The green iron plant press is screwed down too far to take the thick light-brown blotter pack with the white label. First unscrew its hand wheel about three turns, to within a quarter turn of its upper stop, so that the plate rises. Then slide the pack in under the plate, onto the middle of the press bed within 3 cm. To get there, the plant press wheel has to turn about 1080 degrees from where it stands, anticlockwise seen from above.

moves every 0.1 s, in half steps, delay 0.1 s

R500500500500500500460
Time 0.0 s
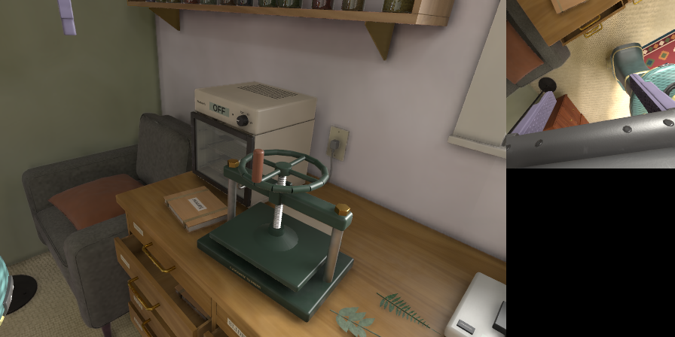C526 R405515428500600500547500412110e393478353

R512504499499496498460
R529512496499488496460
R554522493498478494460
R573528491497470492460
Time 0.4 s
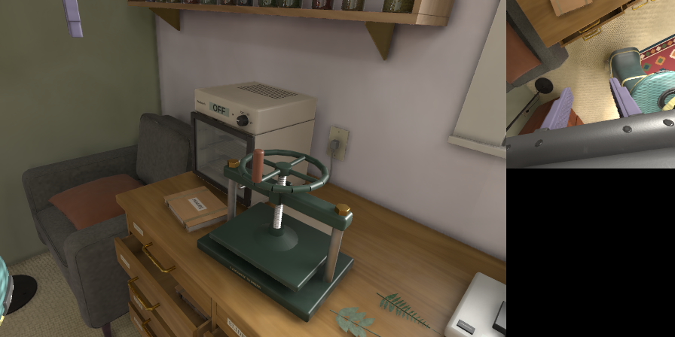C526 R409517427502600500553499415045e394478353

R585534490496464491466
R587536491497464490500
R586536489496464488500
R585536490496464488500
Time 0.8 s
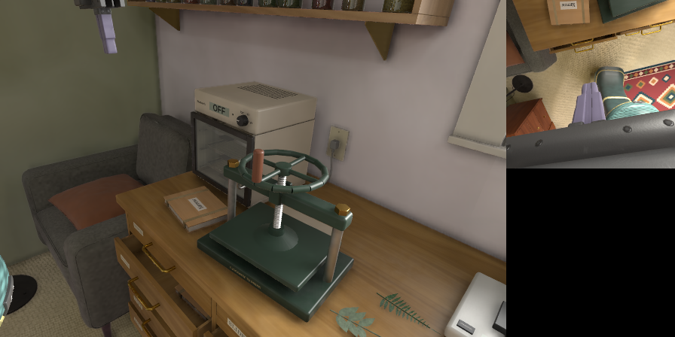C526 R428525425509600499573492432000e399478352

R584536493497464490500
R586534492497464490500
R585534490496464488500
R586534492496464488500
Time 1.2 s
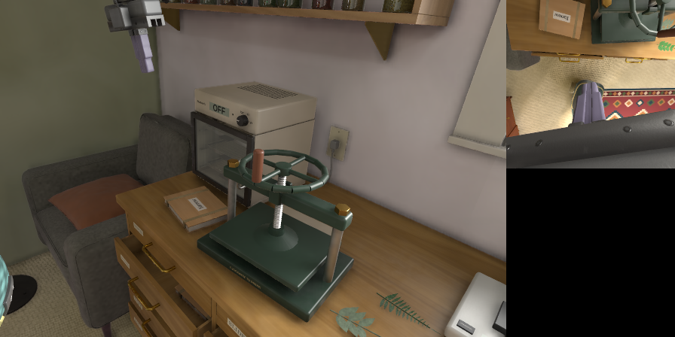C526 R447533424518598500588484455000e404479352

R586536492497464490500
R586536492496464491500
R585534490496464488500
R584534493496464488500
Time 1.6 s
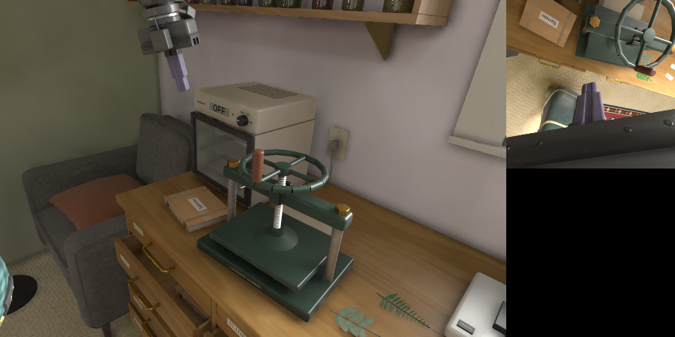C526 R467541422525597503595476481000e411481353

R584534493497464490500
R585534495497464490500
R584534493497464490500
R584534493497464490500
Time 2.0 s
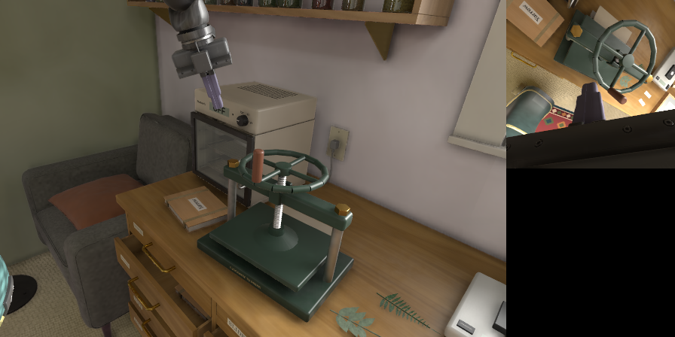C526 R485549421531595508594468509000e420485353

R584534493496464488500
R584536493496464488500
R582534494497464490500
R581534493497464490500
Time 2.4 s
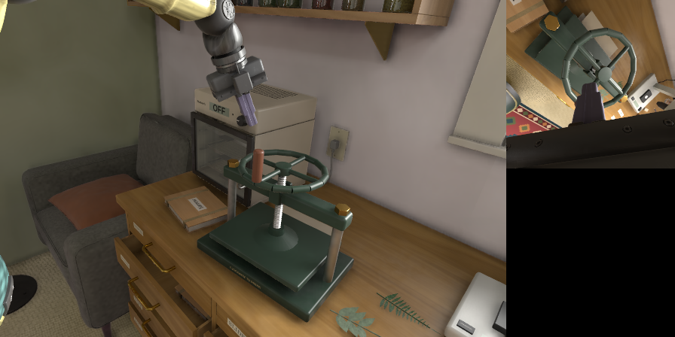C526 R504557420536592515585461535000e430490353

R583536491497464490500
R584536493497464490500
R579538497497466490500
R572542497497468490500
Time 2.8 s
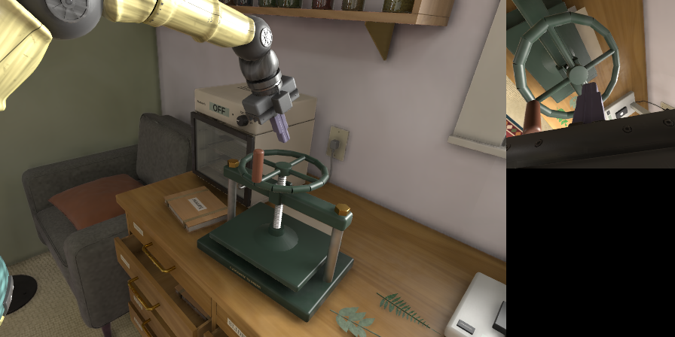C526 R523565418537590523569457558000e444499351

R563548501497476492500
R551556505498482494500
R540566511499488496500
R529572513
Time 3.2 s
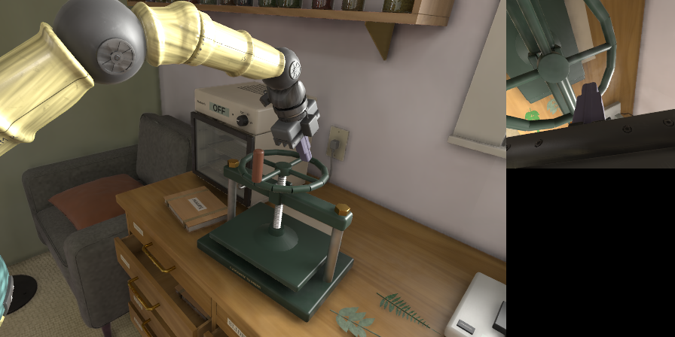C526 R536577419537588528556454569000e455511351

R519566513
R514550512
R508530507
hold
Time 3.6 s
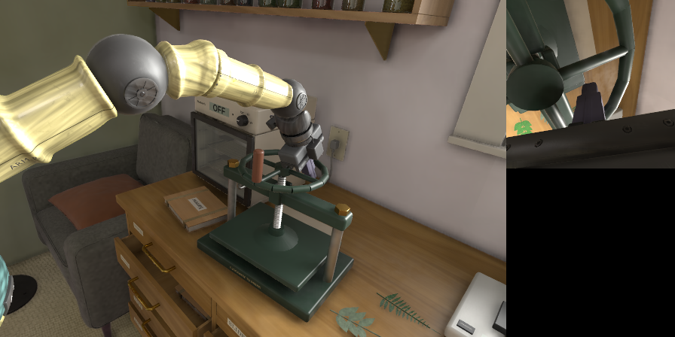C526 R540590422537588528555454570000e460521354

hold
R499498498
hold
R500498503
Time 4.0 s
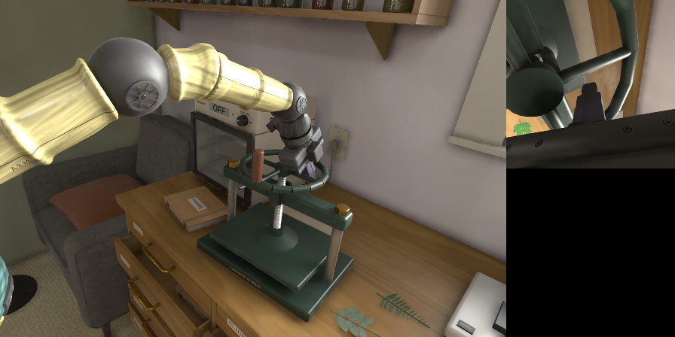C526 R540591422538588528555454570000e461522355

R498498524
R490500544
R471500558
R449496559
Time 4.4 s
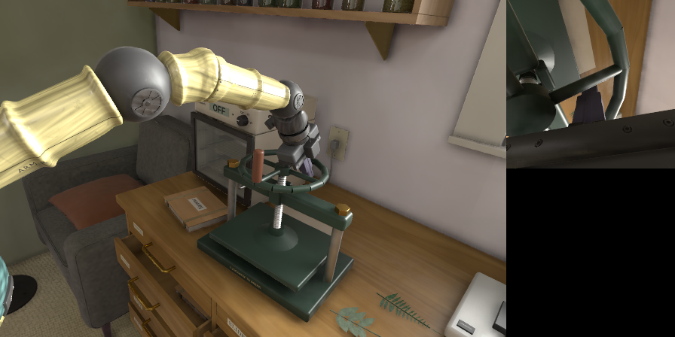C526 R539591428538588528555454570000e460525358

R424496545
R394494538
R383496506
R392502470
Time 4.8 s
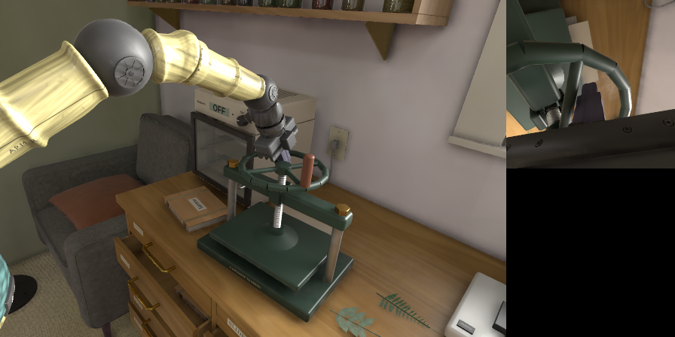C526 R523590435538588529554454570000e453517362

R422502431
R446504408
R478504395
R514500393
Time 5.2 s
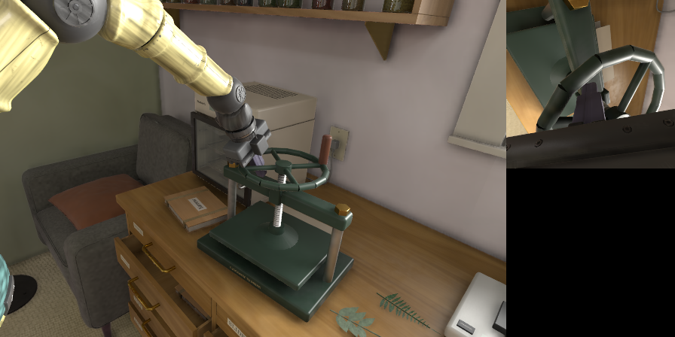C526 R509589422538588529554454570000e443500354

R551500403
R577498422
R597498446
R610496474
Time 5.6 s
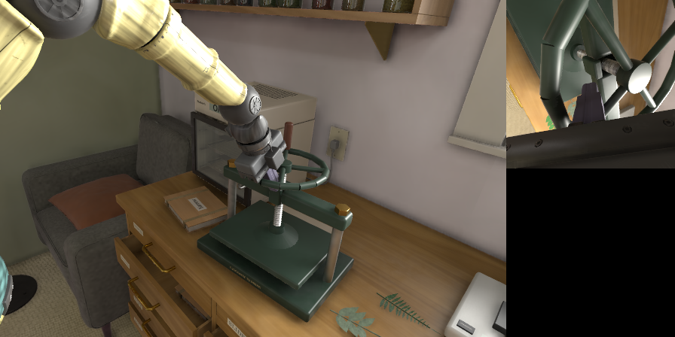C526 R520589406537588528554454571000e447498343

R604494513
R590494548
R566492573
R540492589
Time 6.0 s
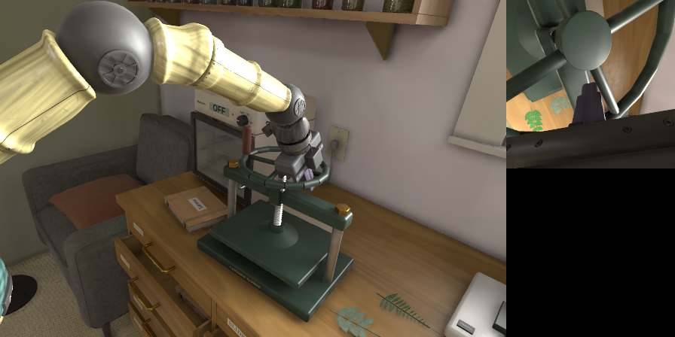C526 R539589411537589528555455570000e459513345

R503492599
R469494600
R438494585
R417494566
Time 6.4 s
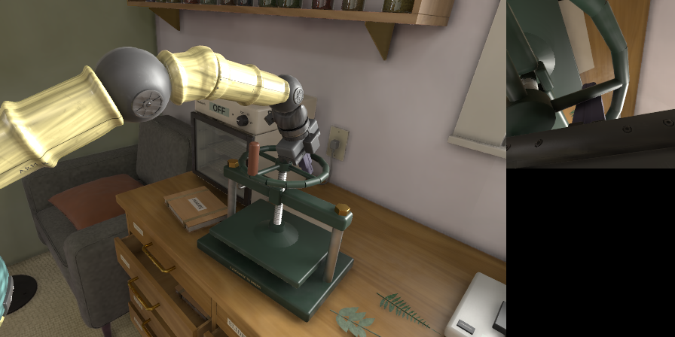C526 R538588430538588528555454570000e460525359

R397494538
R384496510
R393502472
R417504434
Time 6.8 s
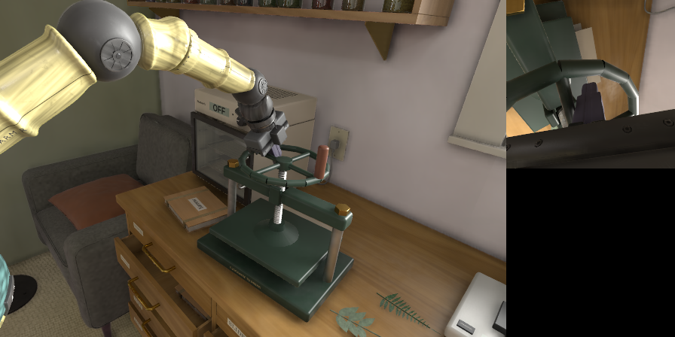C526 R518587434538588529554454570000e450512360

R446504408
R475502394
R514500393
R547500401
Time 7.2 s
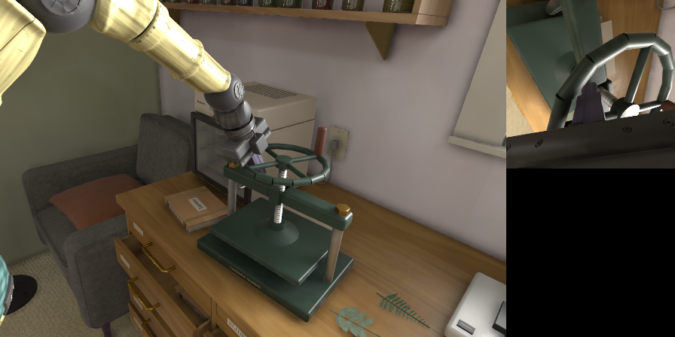C526 R510587417538588529554454570000e442497350

R575498423
R595498443
R607496474
R605494508
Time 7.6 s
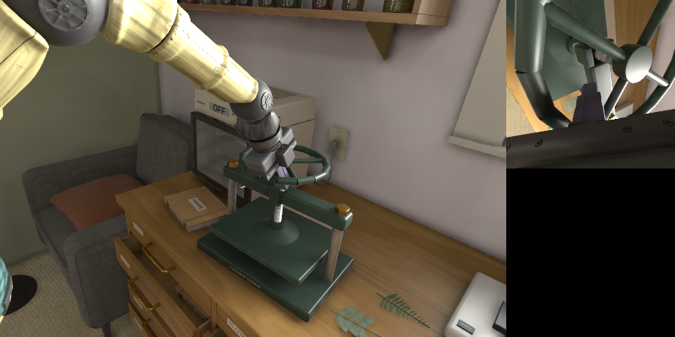C526 R525587405537589528555455570000e450500340

R588494542
R567494568
R540492585
R513492599
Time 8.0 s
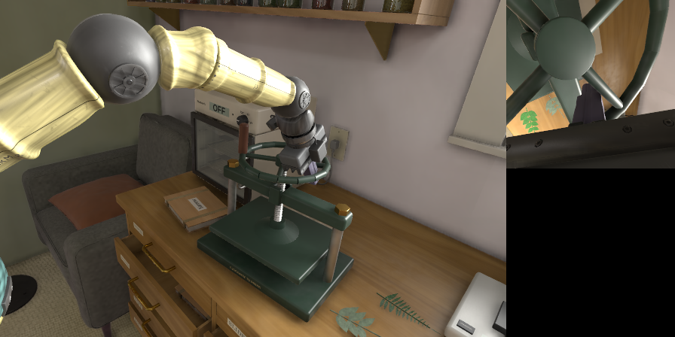C526 R541587415537589528555455570000e461516346

R476494599
R446494592
R417498573
R397496548
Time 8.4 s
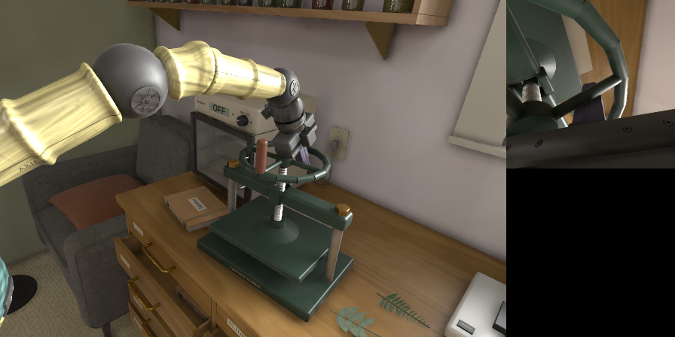C526 R535585431538588528555454570000e459524360

R386498516
R387502481
R415502441
R438504412
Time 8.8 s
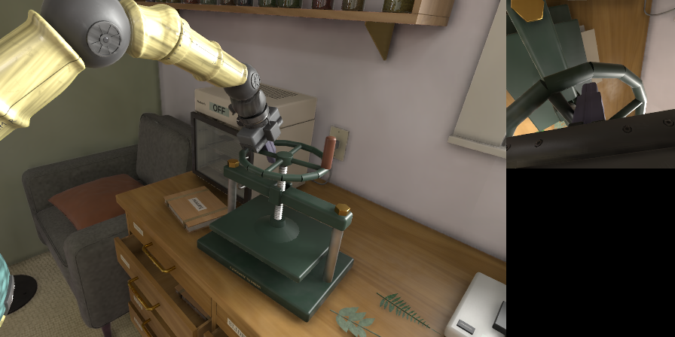C526 R515584432538588529554454570000e448508358

R472504397
R503500389
R541498401
R570498419
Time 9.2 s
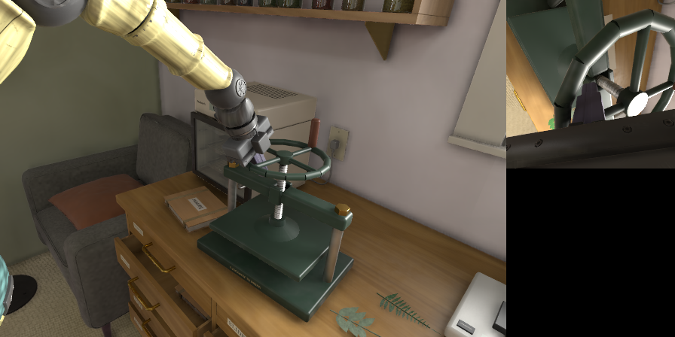C526 R512584412538588528555454570000e443495346

R590498444
R607498467
R605494505
R593492539e549578541
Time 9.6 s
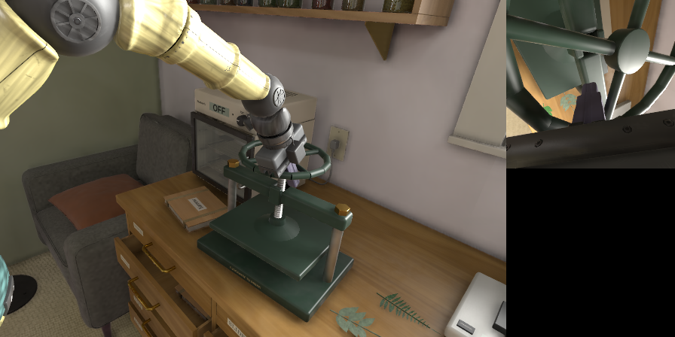C526 R530585405537589528555455570000e453502339

R570492563e535580561
R554494587
R528496579
R506494562
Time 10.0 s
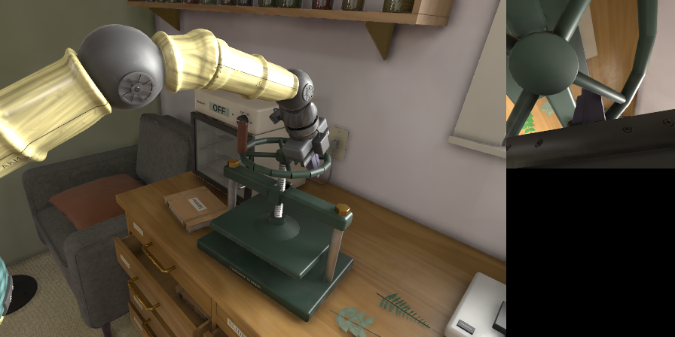C526 R542584418537589528555455570000e461518350

R498496541
R495498524
hold
hold
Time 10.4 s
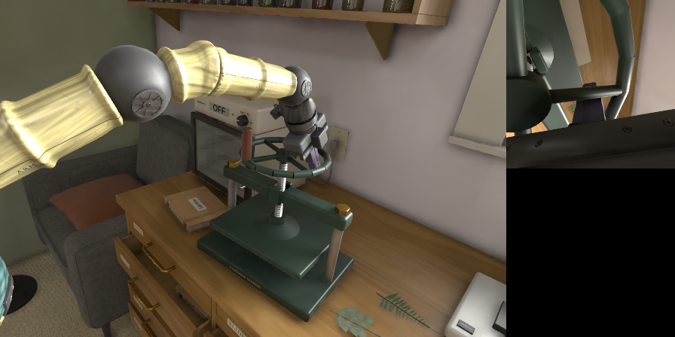C526 R542584424538588528555454570000e461525357

R497478502502500499500
R493454498503500498500
R490422493505500496500
R487408485505502496500
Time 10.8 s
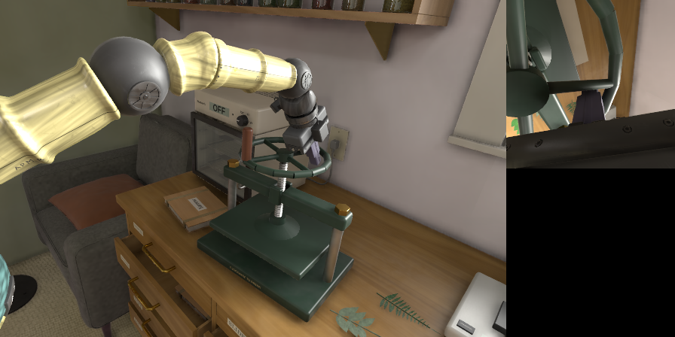C526 R541577424538587530555453569000e460522356

R485410486505502496500
R474424492505502496500
R450448509504502495500
R428470523505502494500
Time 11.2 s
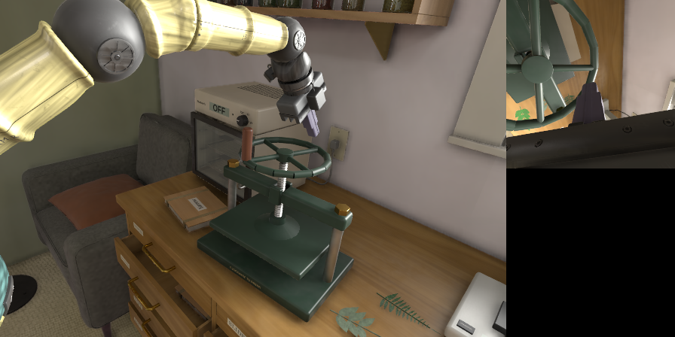C526 R536559422542585532554448566000e455510351

R413486534506502495500
R406496537506504495500
R404502538506504495500
R405504540506502495500
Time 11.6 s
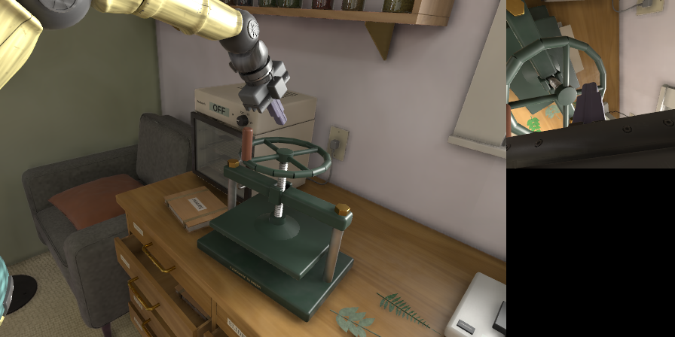C526 R517557429546581535554443562000e441496350

R412512539506502495500
R418520540506502495500
R425530540508504494500
R431540538508504494500
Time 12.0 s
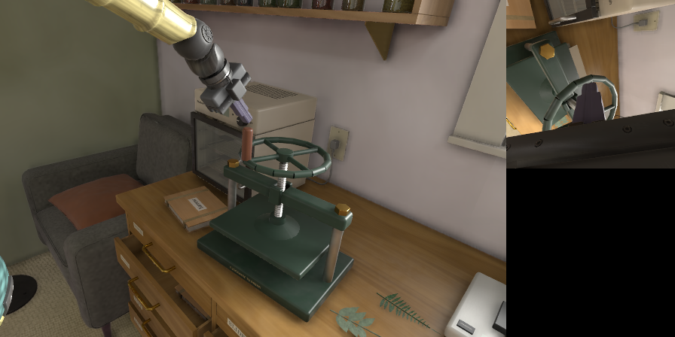C526 R498560438550577539552437558000e427489354

R438550538508504494500
R446560537508504494500
R454570539510504493500
R461574538510504493500
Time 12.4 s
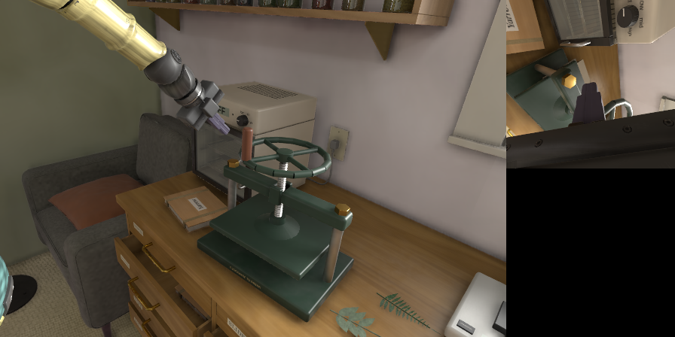C526 R485573446555572542551431552000e414490365

R466578535510504493500
R469580532509504491500
R470582534509504491500
R472586536510504490500
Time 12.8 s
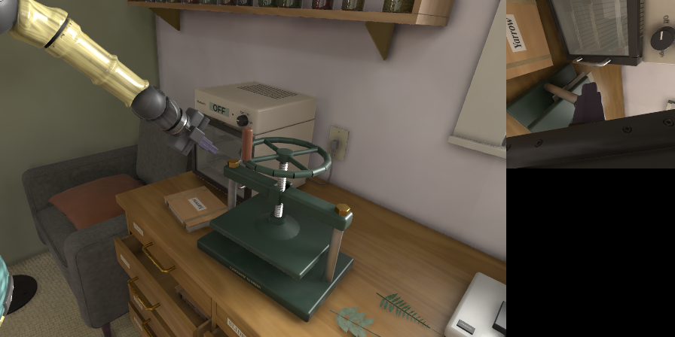C526 R477591454560566545548425546000e395503386

R473588537510504490500
R471588538511506492500
R470590537511506492500
R469592535510504490500
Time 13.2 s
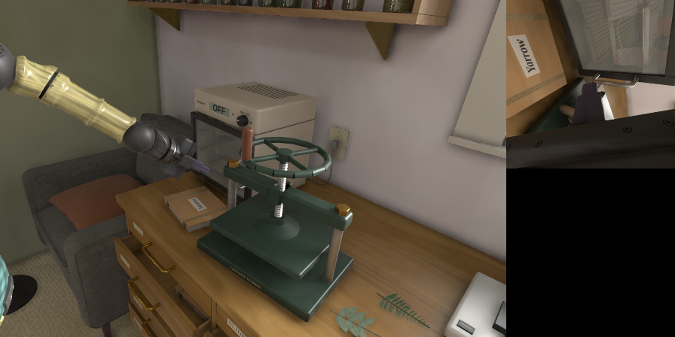C526 R470611463565558548545419537000e376529402

R469590535510504490500
R472590536511504492500
R477580529508504494500
R483568517505502496500
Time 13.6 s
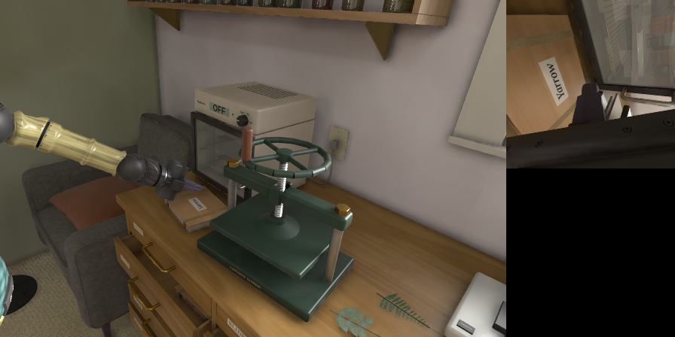C526 R464631471570550550541413529000e364560408

R491552509503500498500
R497544502
R498532501
R500522500
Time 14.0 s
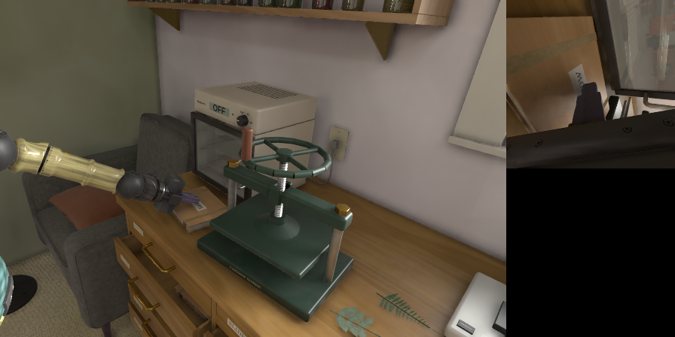C526 R462642472572548551539412528000e361575407

R500516500500500500500
R500518500
hold
hold
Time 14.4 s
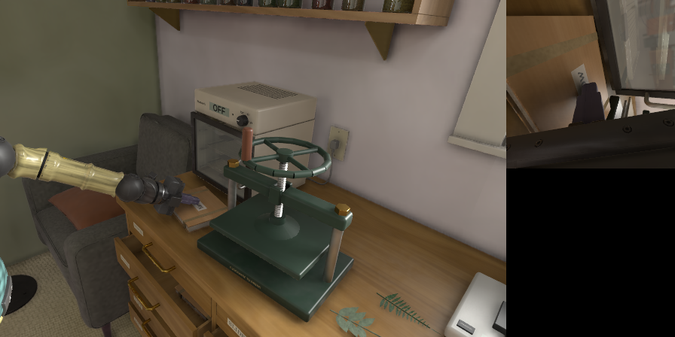C526 R462642472572546551538411526000e361579406

R492514493
R484512485
R472510471
R463510463
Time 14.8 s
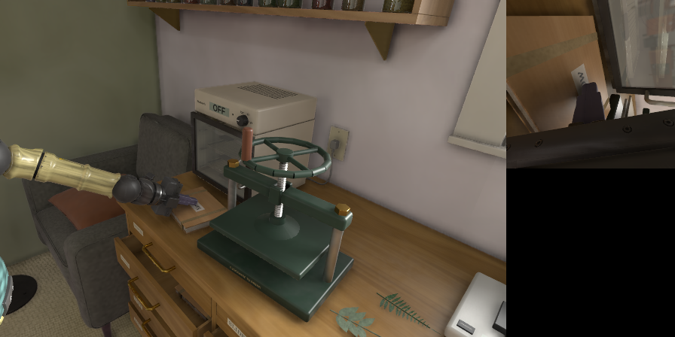C526 R460642470572546551538411526000e358579406

R459510458
R458510456
R457510457
R455510456
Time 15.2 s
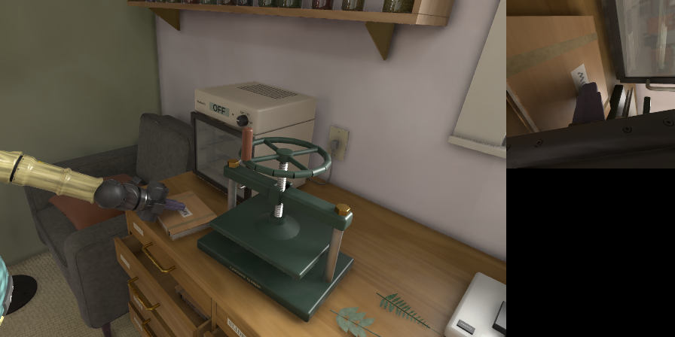C526 R451642462572546551538411526000e348579402

R454510454
R457510455
R466510463
R477510475
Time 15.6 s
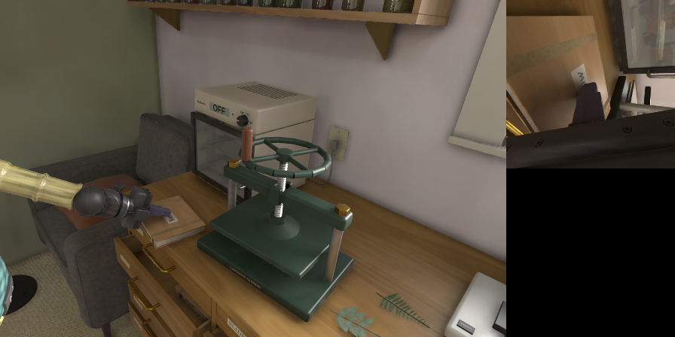C526 R442642453572546552538411526000e337579397

R487510485
hold
hold
hold
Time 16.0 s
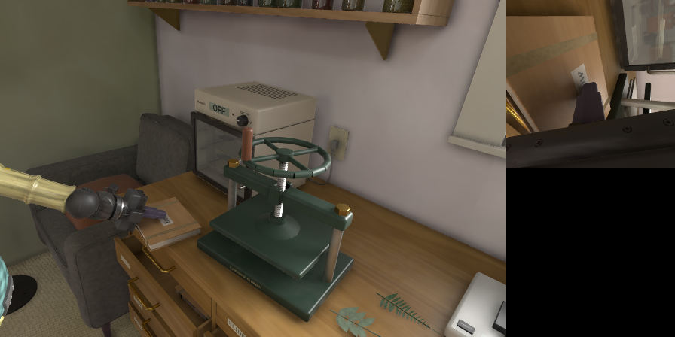C526 R440642451572546551538411526000e333579395

hold
Re509478509
Re515464514
Re519456516
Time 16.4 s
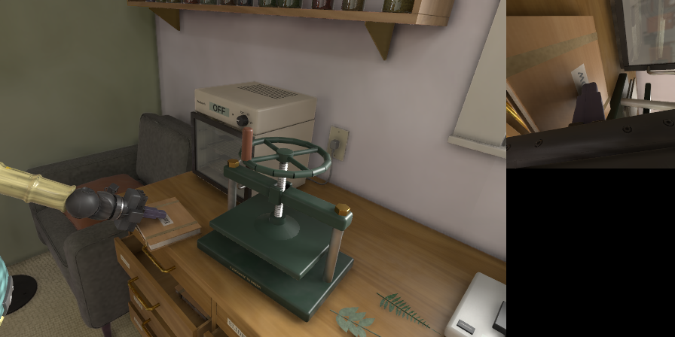C526 R440642451572546551538411526000e334578395

Re522456516
Re523460515
Re526458516
Re529454516
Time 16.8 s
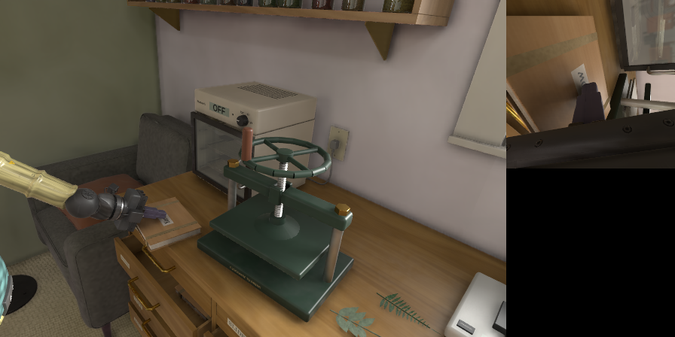C526 R440642451572546551538411526000e338570398

Re535452517
Re536452516
Re547452517
Re552450517
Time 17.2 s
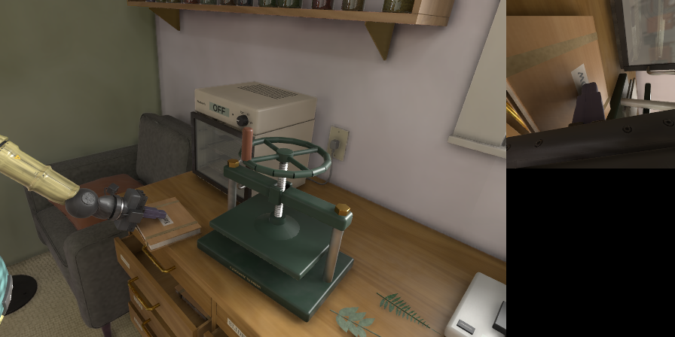C526 R440642451572546552538411526000e344562401

Re556454516
Re559452514
Re569456514
R498508497e570460511
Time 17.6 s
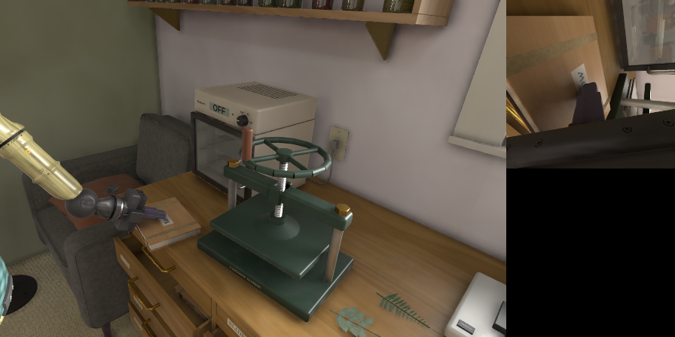C526 R440642451572546552538411526000e355552404

R498496497e544462503
R492482493498500501500e512472496
R477474479505500494500
R460480462509500486500
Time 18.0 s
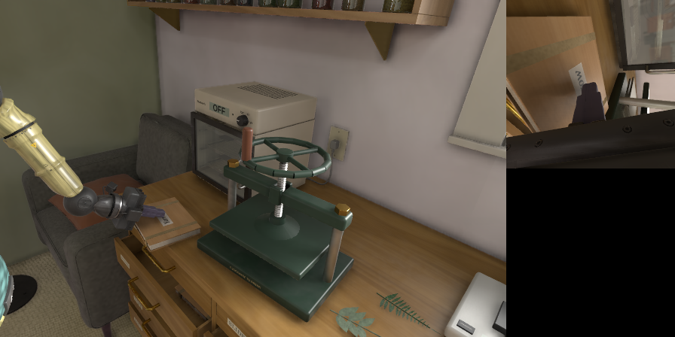C526 R439640449572546552537411526000e363544405

R448492446513500481500
R441500439515500477540
R442506441517500475540
R451512449518502474540
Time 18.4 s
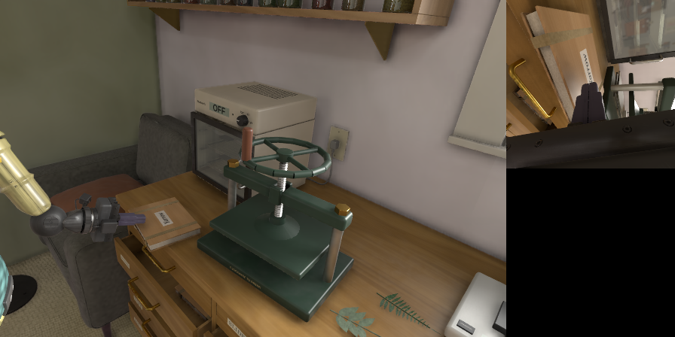C526 R427639437578529556524404517010e349550402

R469526468518502474534
R486538488517500475500
R496540495513500481500
R498532497511500485500
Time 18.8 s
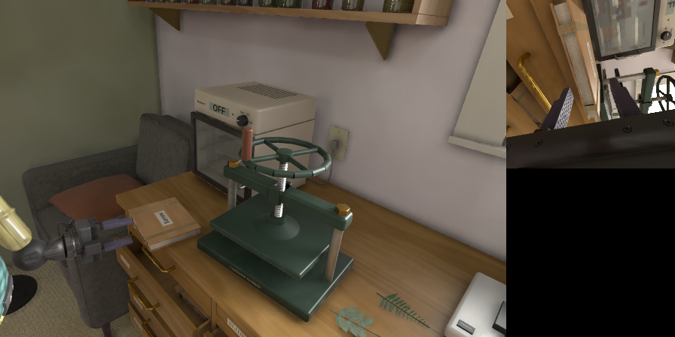C526 R421645431582506557505400504055e337569398

R499516498
R500506500
R500500500500500500500
hold
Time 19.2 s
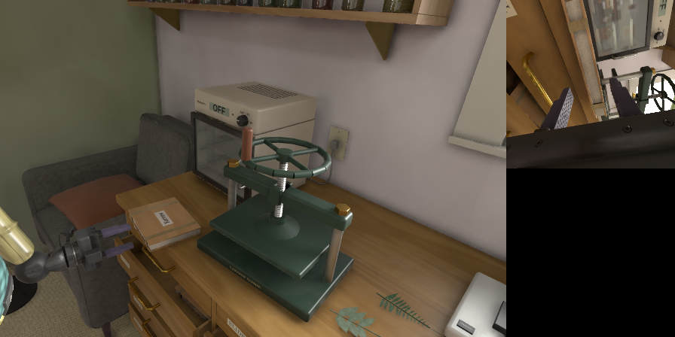C526 R421648431582500557500400500055e337579397

R503500500
R512500506
R522500513
R535500521
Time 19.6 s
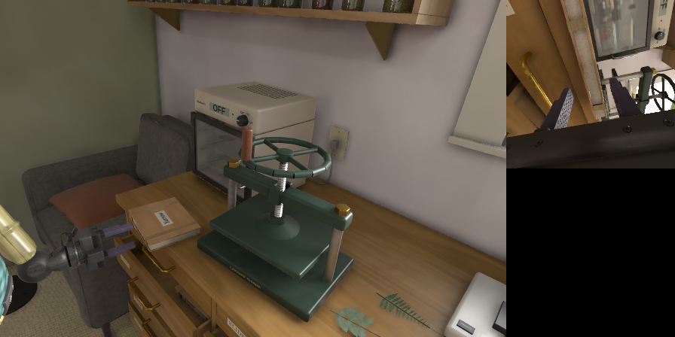C526 R423648432582500557500400500055e337579397

R543500525
R539500523
R526498516
R513498508
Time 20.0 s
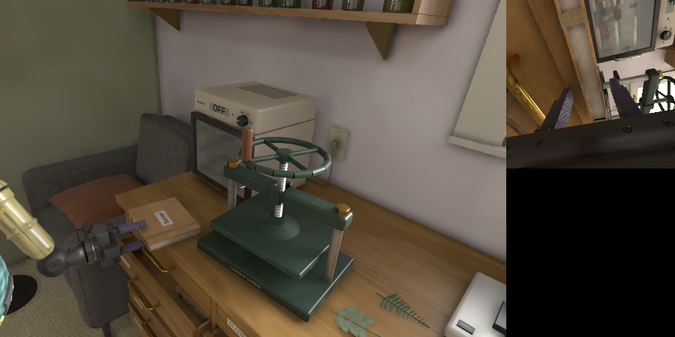C526 R431648437582500557500400500055e344580400

hold
hold
R499498498500500500460
R500498500500500500460
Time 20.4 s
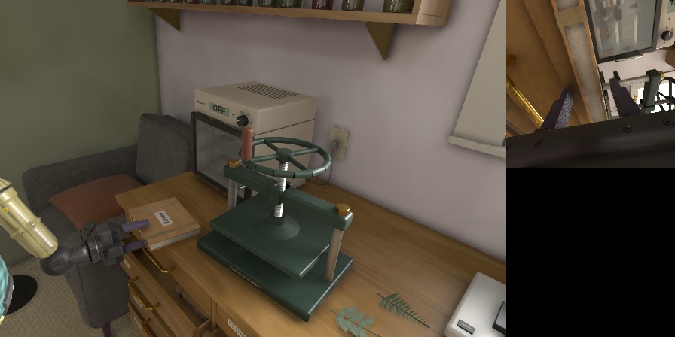C526 R432648438582500557500400500055e345580401

R500500500500500500460
R500500500500500500468
hold
hold
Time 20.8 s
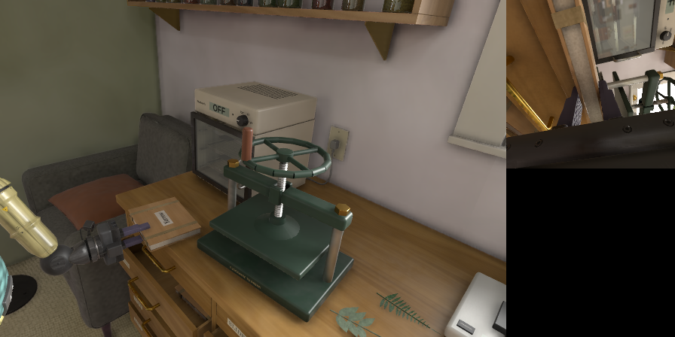C526 R432647438582499557500400499025e345580401

R499502498
R499492498
R499478498
R500454500
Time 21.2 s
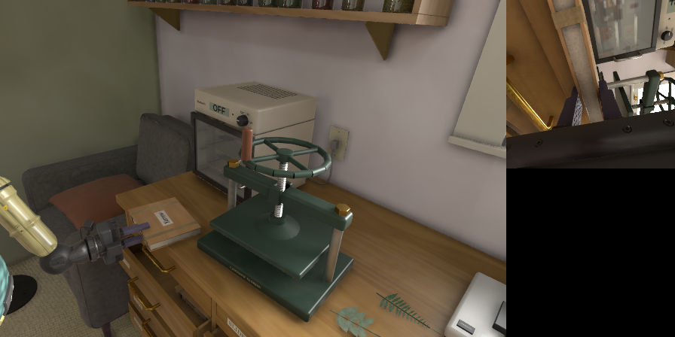C526 R432647438582501557501400501025e345579401

R500442500
R500448500e485462496
R500462500
R500478500
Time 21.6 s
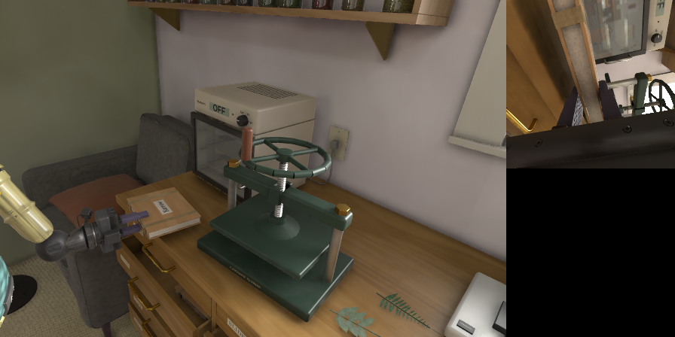C526 R432636438582501558501400501025e343570401

hold
hold
R500498500503500498500
hold
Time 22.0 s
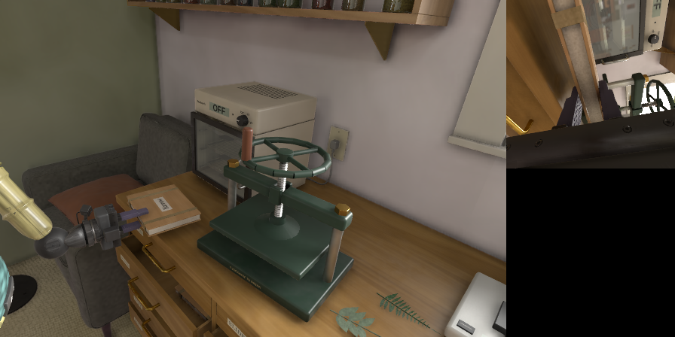C526 R432635438582501557501400500025e342568400

R500498497
R512498486
R527498473
R548498457
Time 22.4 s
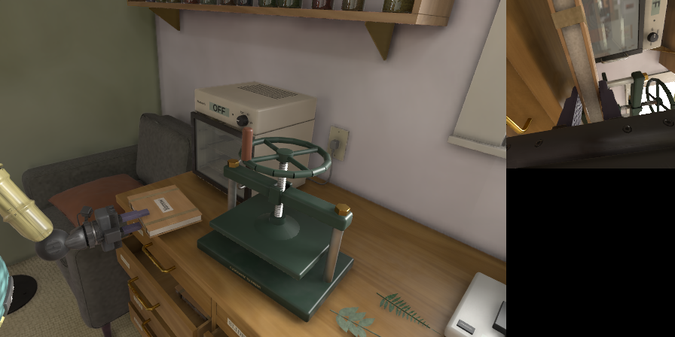C526 R434635436582500558500400500025e343569401

R562498442
R567498436
R567498436
R567498436
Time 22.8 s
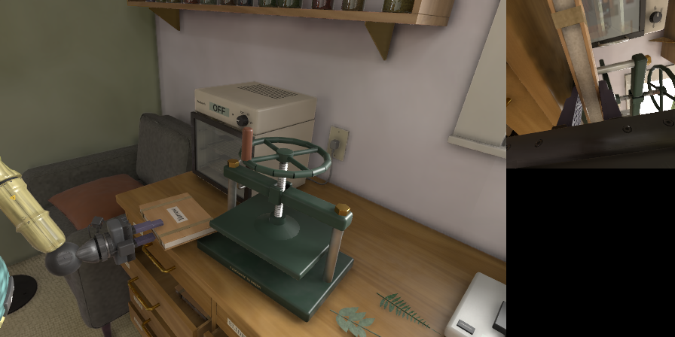C526 R448635424582500558500400500025e350574403

R567498436
R566498437
R566498437
R567498436
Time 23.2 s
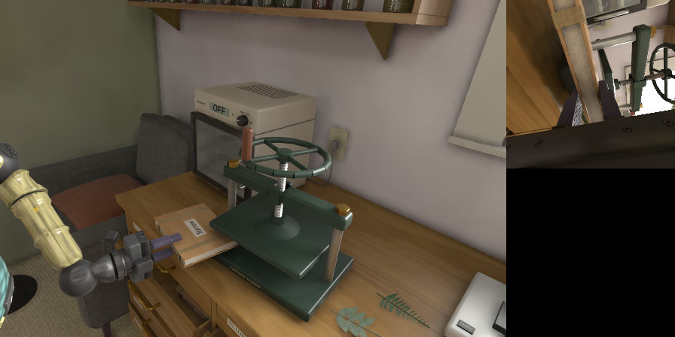C526 R463635410582500558500400500025e362583406

R567498436
R566498437e584532500
R565498440e608508503
R566498447502502499500e612500497
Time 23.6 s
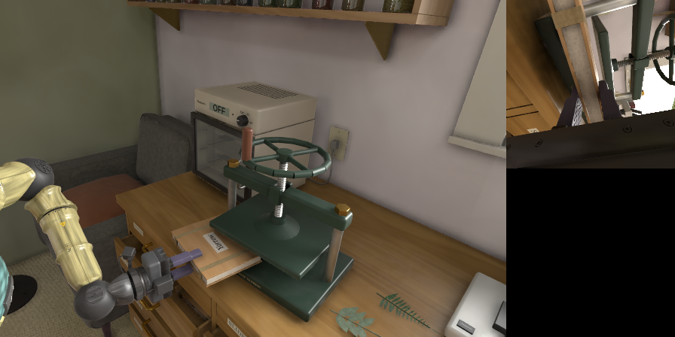C526 R477635396582500558500400500025e379592407

R565498457e594502493
R562496472
R558496485
R556498496
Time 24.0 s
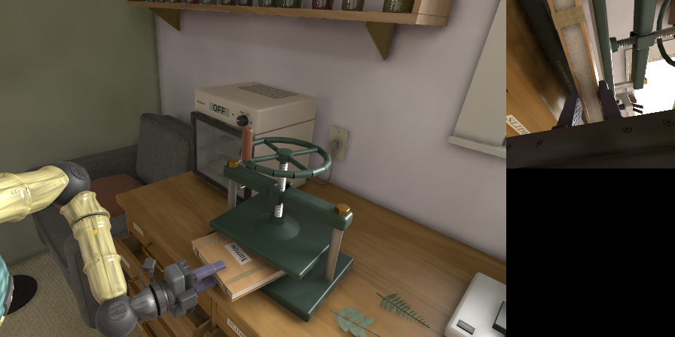C526 R492635388582500557500400500025e400593405

R555498504
R544496505
R528496504
R512496503
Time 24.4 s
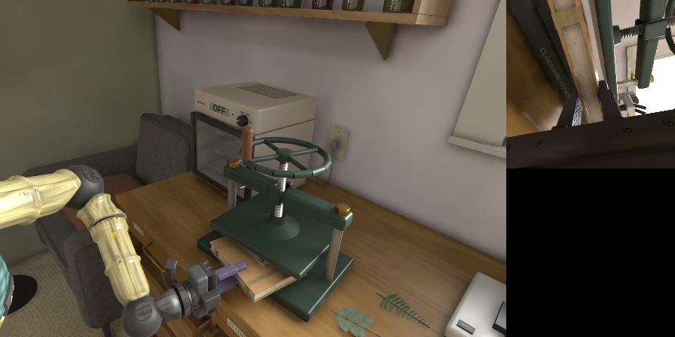C526 R503635389582500557500400500025e408593403

R504498502
hold
hold
hold
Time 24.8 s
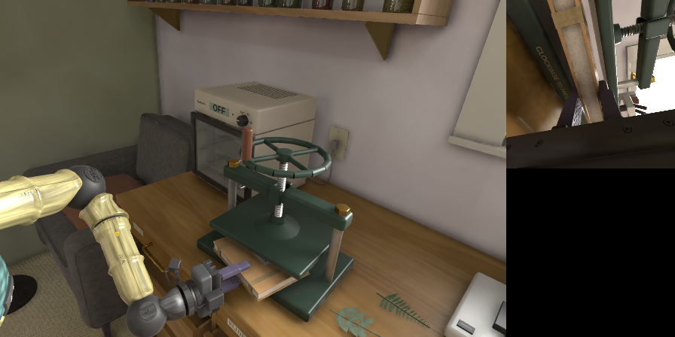C526 R504635389582500557500400500025e409593403

hold
hold
R499496498
hold
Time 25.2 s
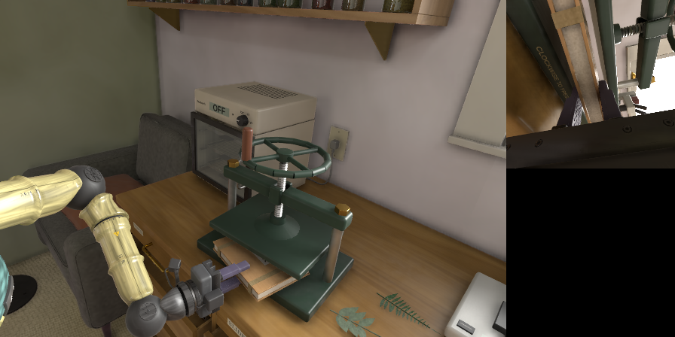C526 R504635389582500557500400500025e409593403

hold
hold
R498500501500498500530
R498500501500498500540
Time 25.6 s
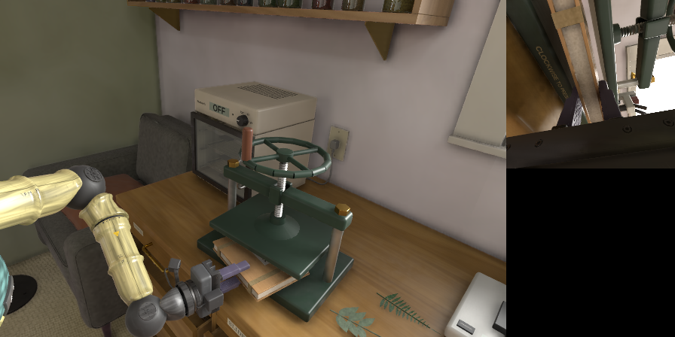C526 R504635389582500557500400500025e409593403

R499500498502500499540
R499502498502502499539
hold
R500500500
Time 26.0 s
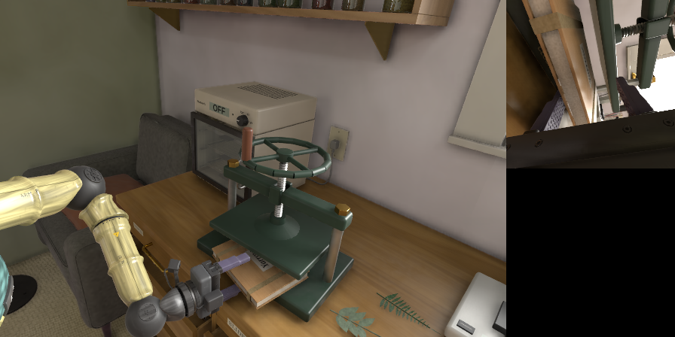C526 R504635389582500557500400500084e409593403

hold
R499500498
R491498491
R485498483
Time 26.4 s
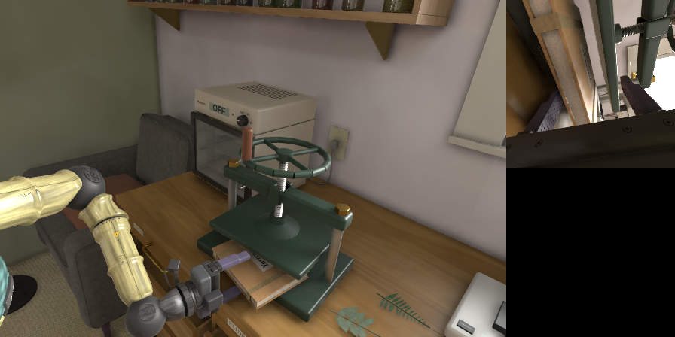C526 R503635389582500557500400500085e409593403

R476496473
R471492464500498500500
R483480463
R499468468500498500500
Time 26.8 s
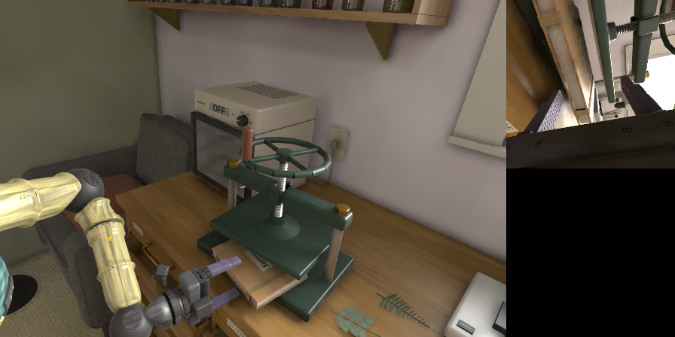C526 R498634383582500558500400500085e408595403

R507468480
R506476488500498500500
R504486495
hold
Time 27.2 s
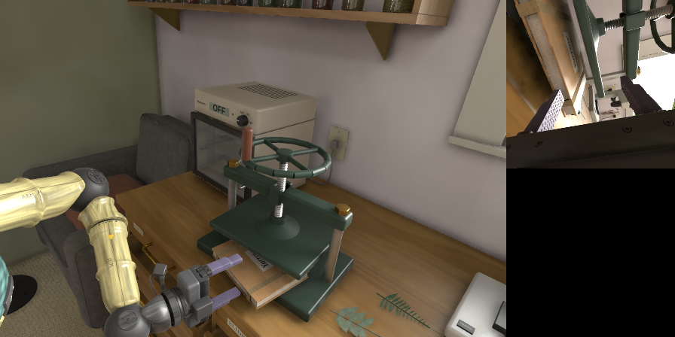C526 R499628378581500559500400500085e412594402

R500500500
hold
hold
hold
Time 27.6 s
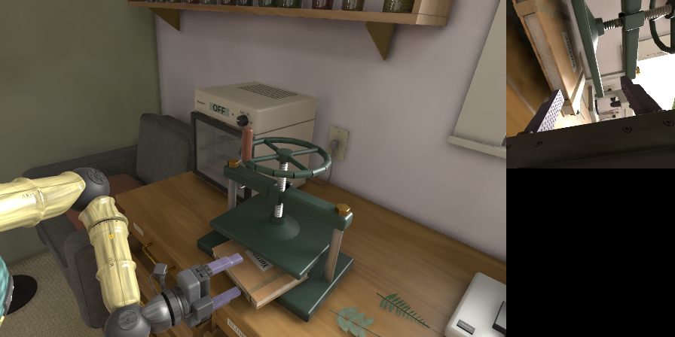C526 R500628378581500559500400500085e412594402

hold
R502500499
hold
R500500500
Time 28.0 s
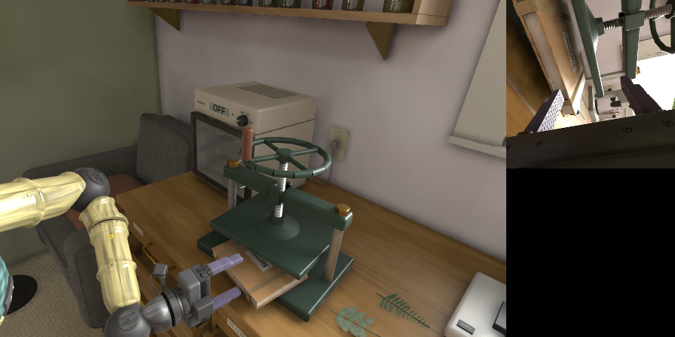C526 R500628378581500559500400500085e412594402

hold
hold
R505500504
R511498509
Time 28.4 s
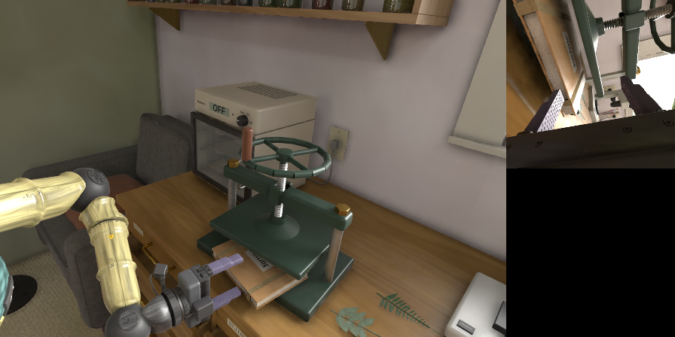C526 R500628379581500559500400500085e412594402

R520498517
R527498523500498500500
R527498527
R526498528500498500500
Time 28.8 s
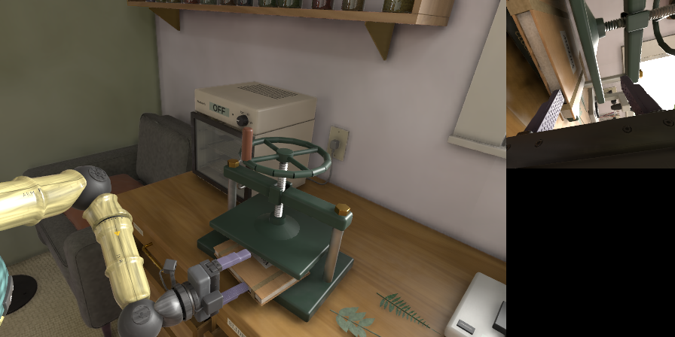C526 R505628383580500560500400500085e413593402

R522500531
R524500530500498500500
R524500530
R524500530500498500500
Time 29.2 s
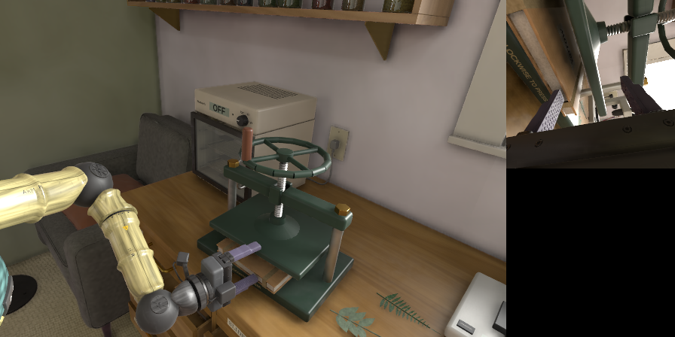C526 R510627389580500561500400500085e414591402

R519498523
R513498515500498500500
hold
hold
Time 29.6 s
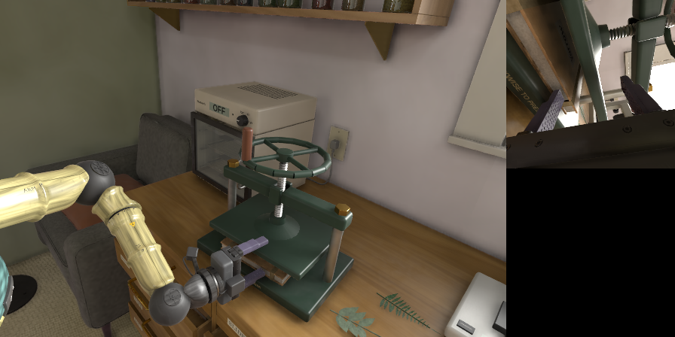C526 R514627393579500562500400500085e416589402

hold
R485496486
R466492468e487510502
R446486450e482512503
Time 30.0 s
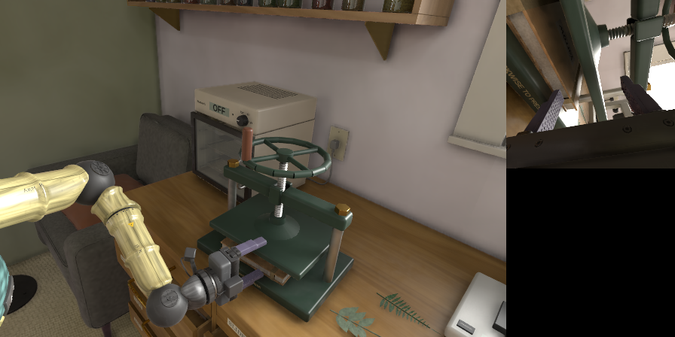C526 R511627391579500562500400500085e415589402

R435484438e486514501
R443486445e492514499
R459490461e496512498
R480494480e499508498
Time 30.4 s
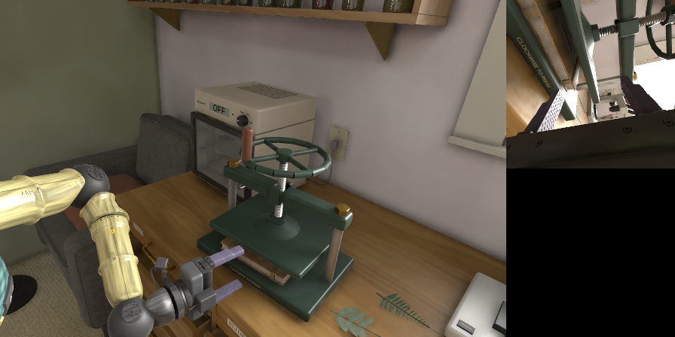C526 R499624379579500562500400500085e412592402

hold
hold
R500500500
hold
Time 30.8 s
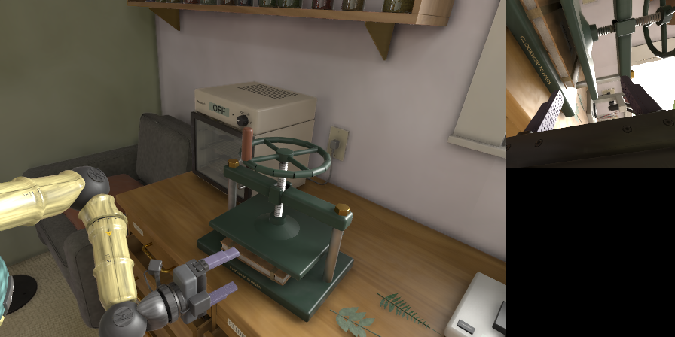C526 R497624378579500562500400500085e412593402

hold
hold
hold
hold
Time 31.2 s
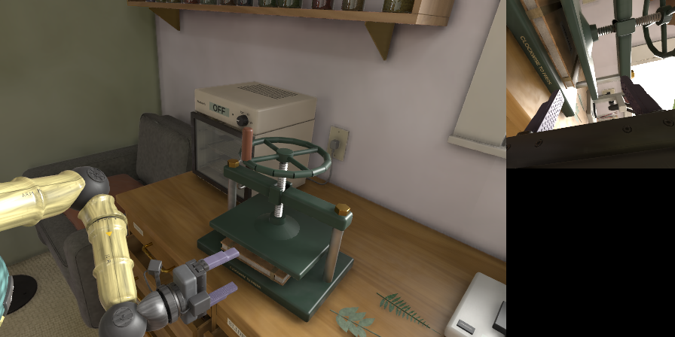C526 R497624378579500562500400500085e412593402

hold
hold
hold
hold
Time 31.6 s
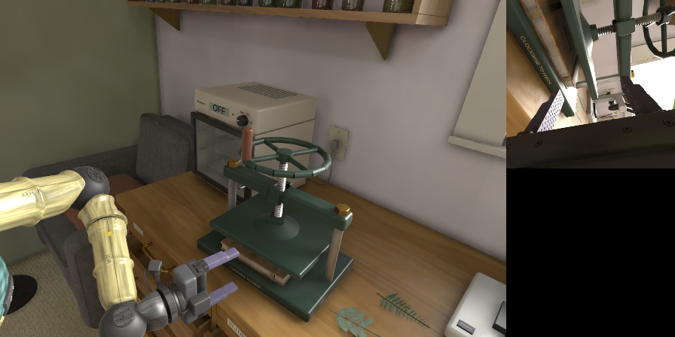C526 R497624378579500562500400500085e412593402

hold
hold
hold
hold
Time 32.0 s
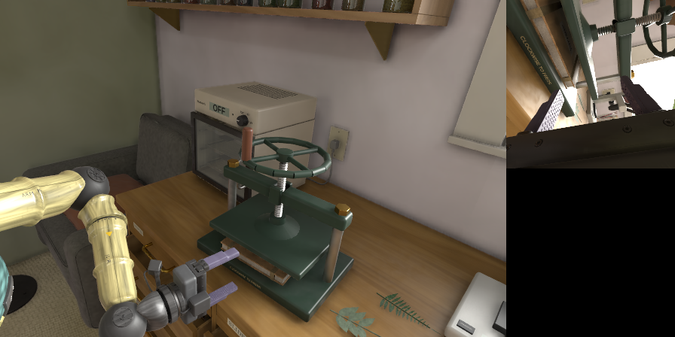C526 R497624378579500562500400500085e412593402

done
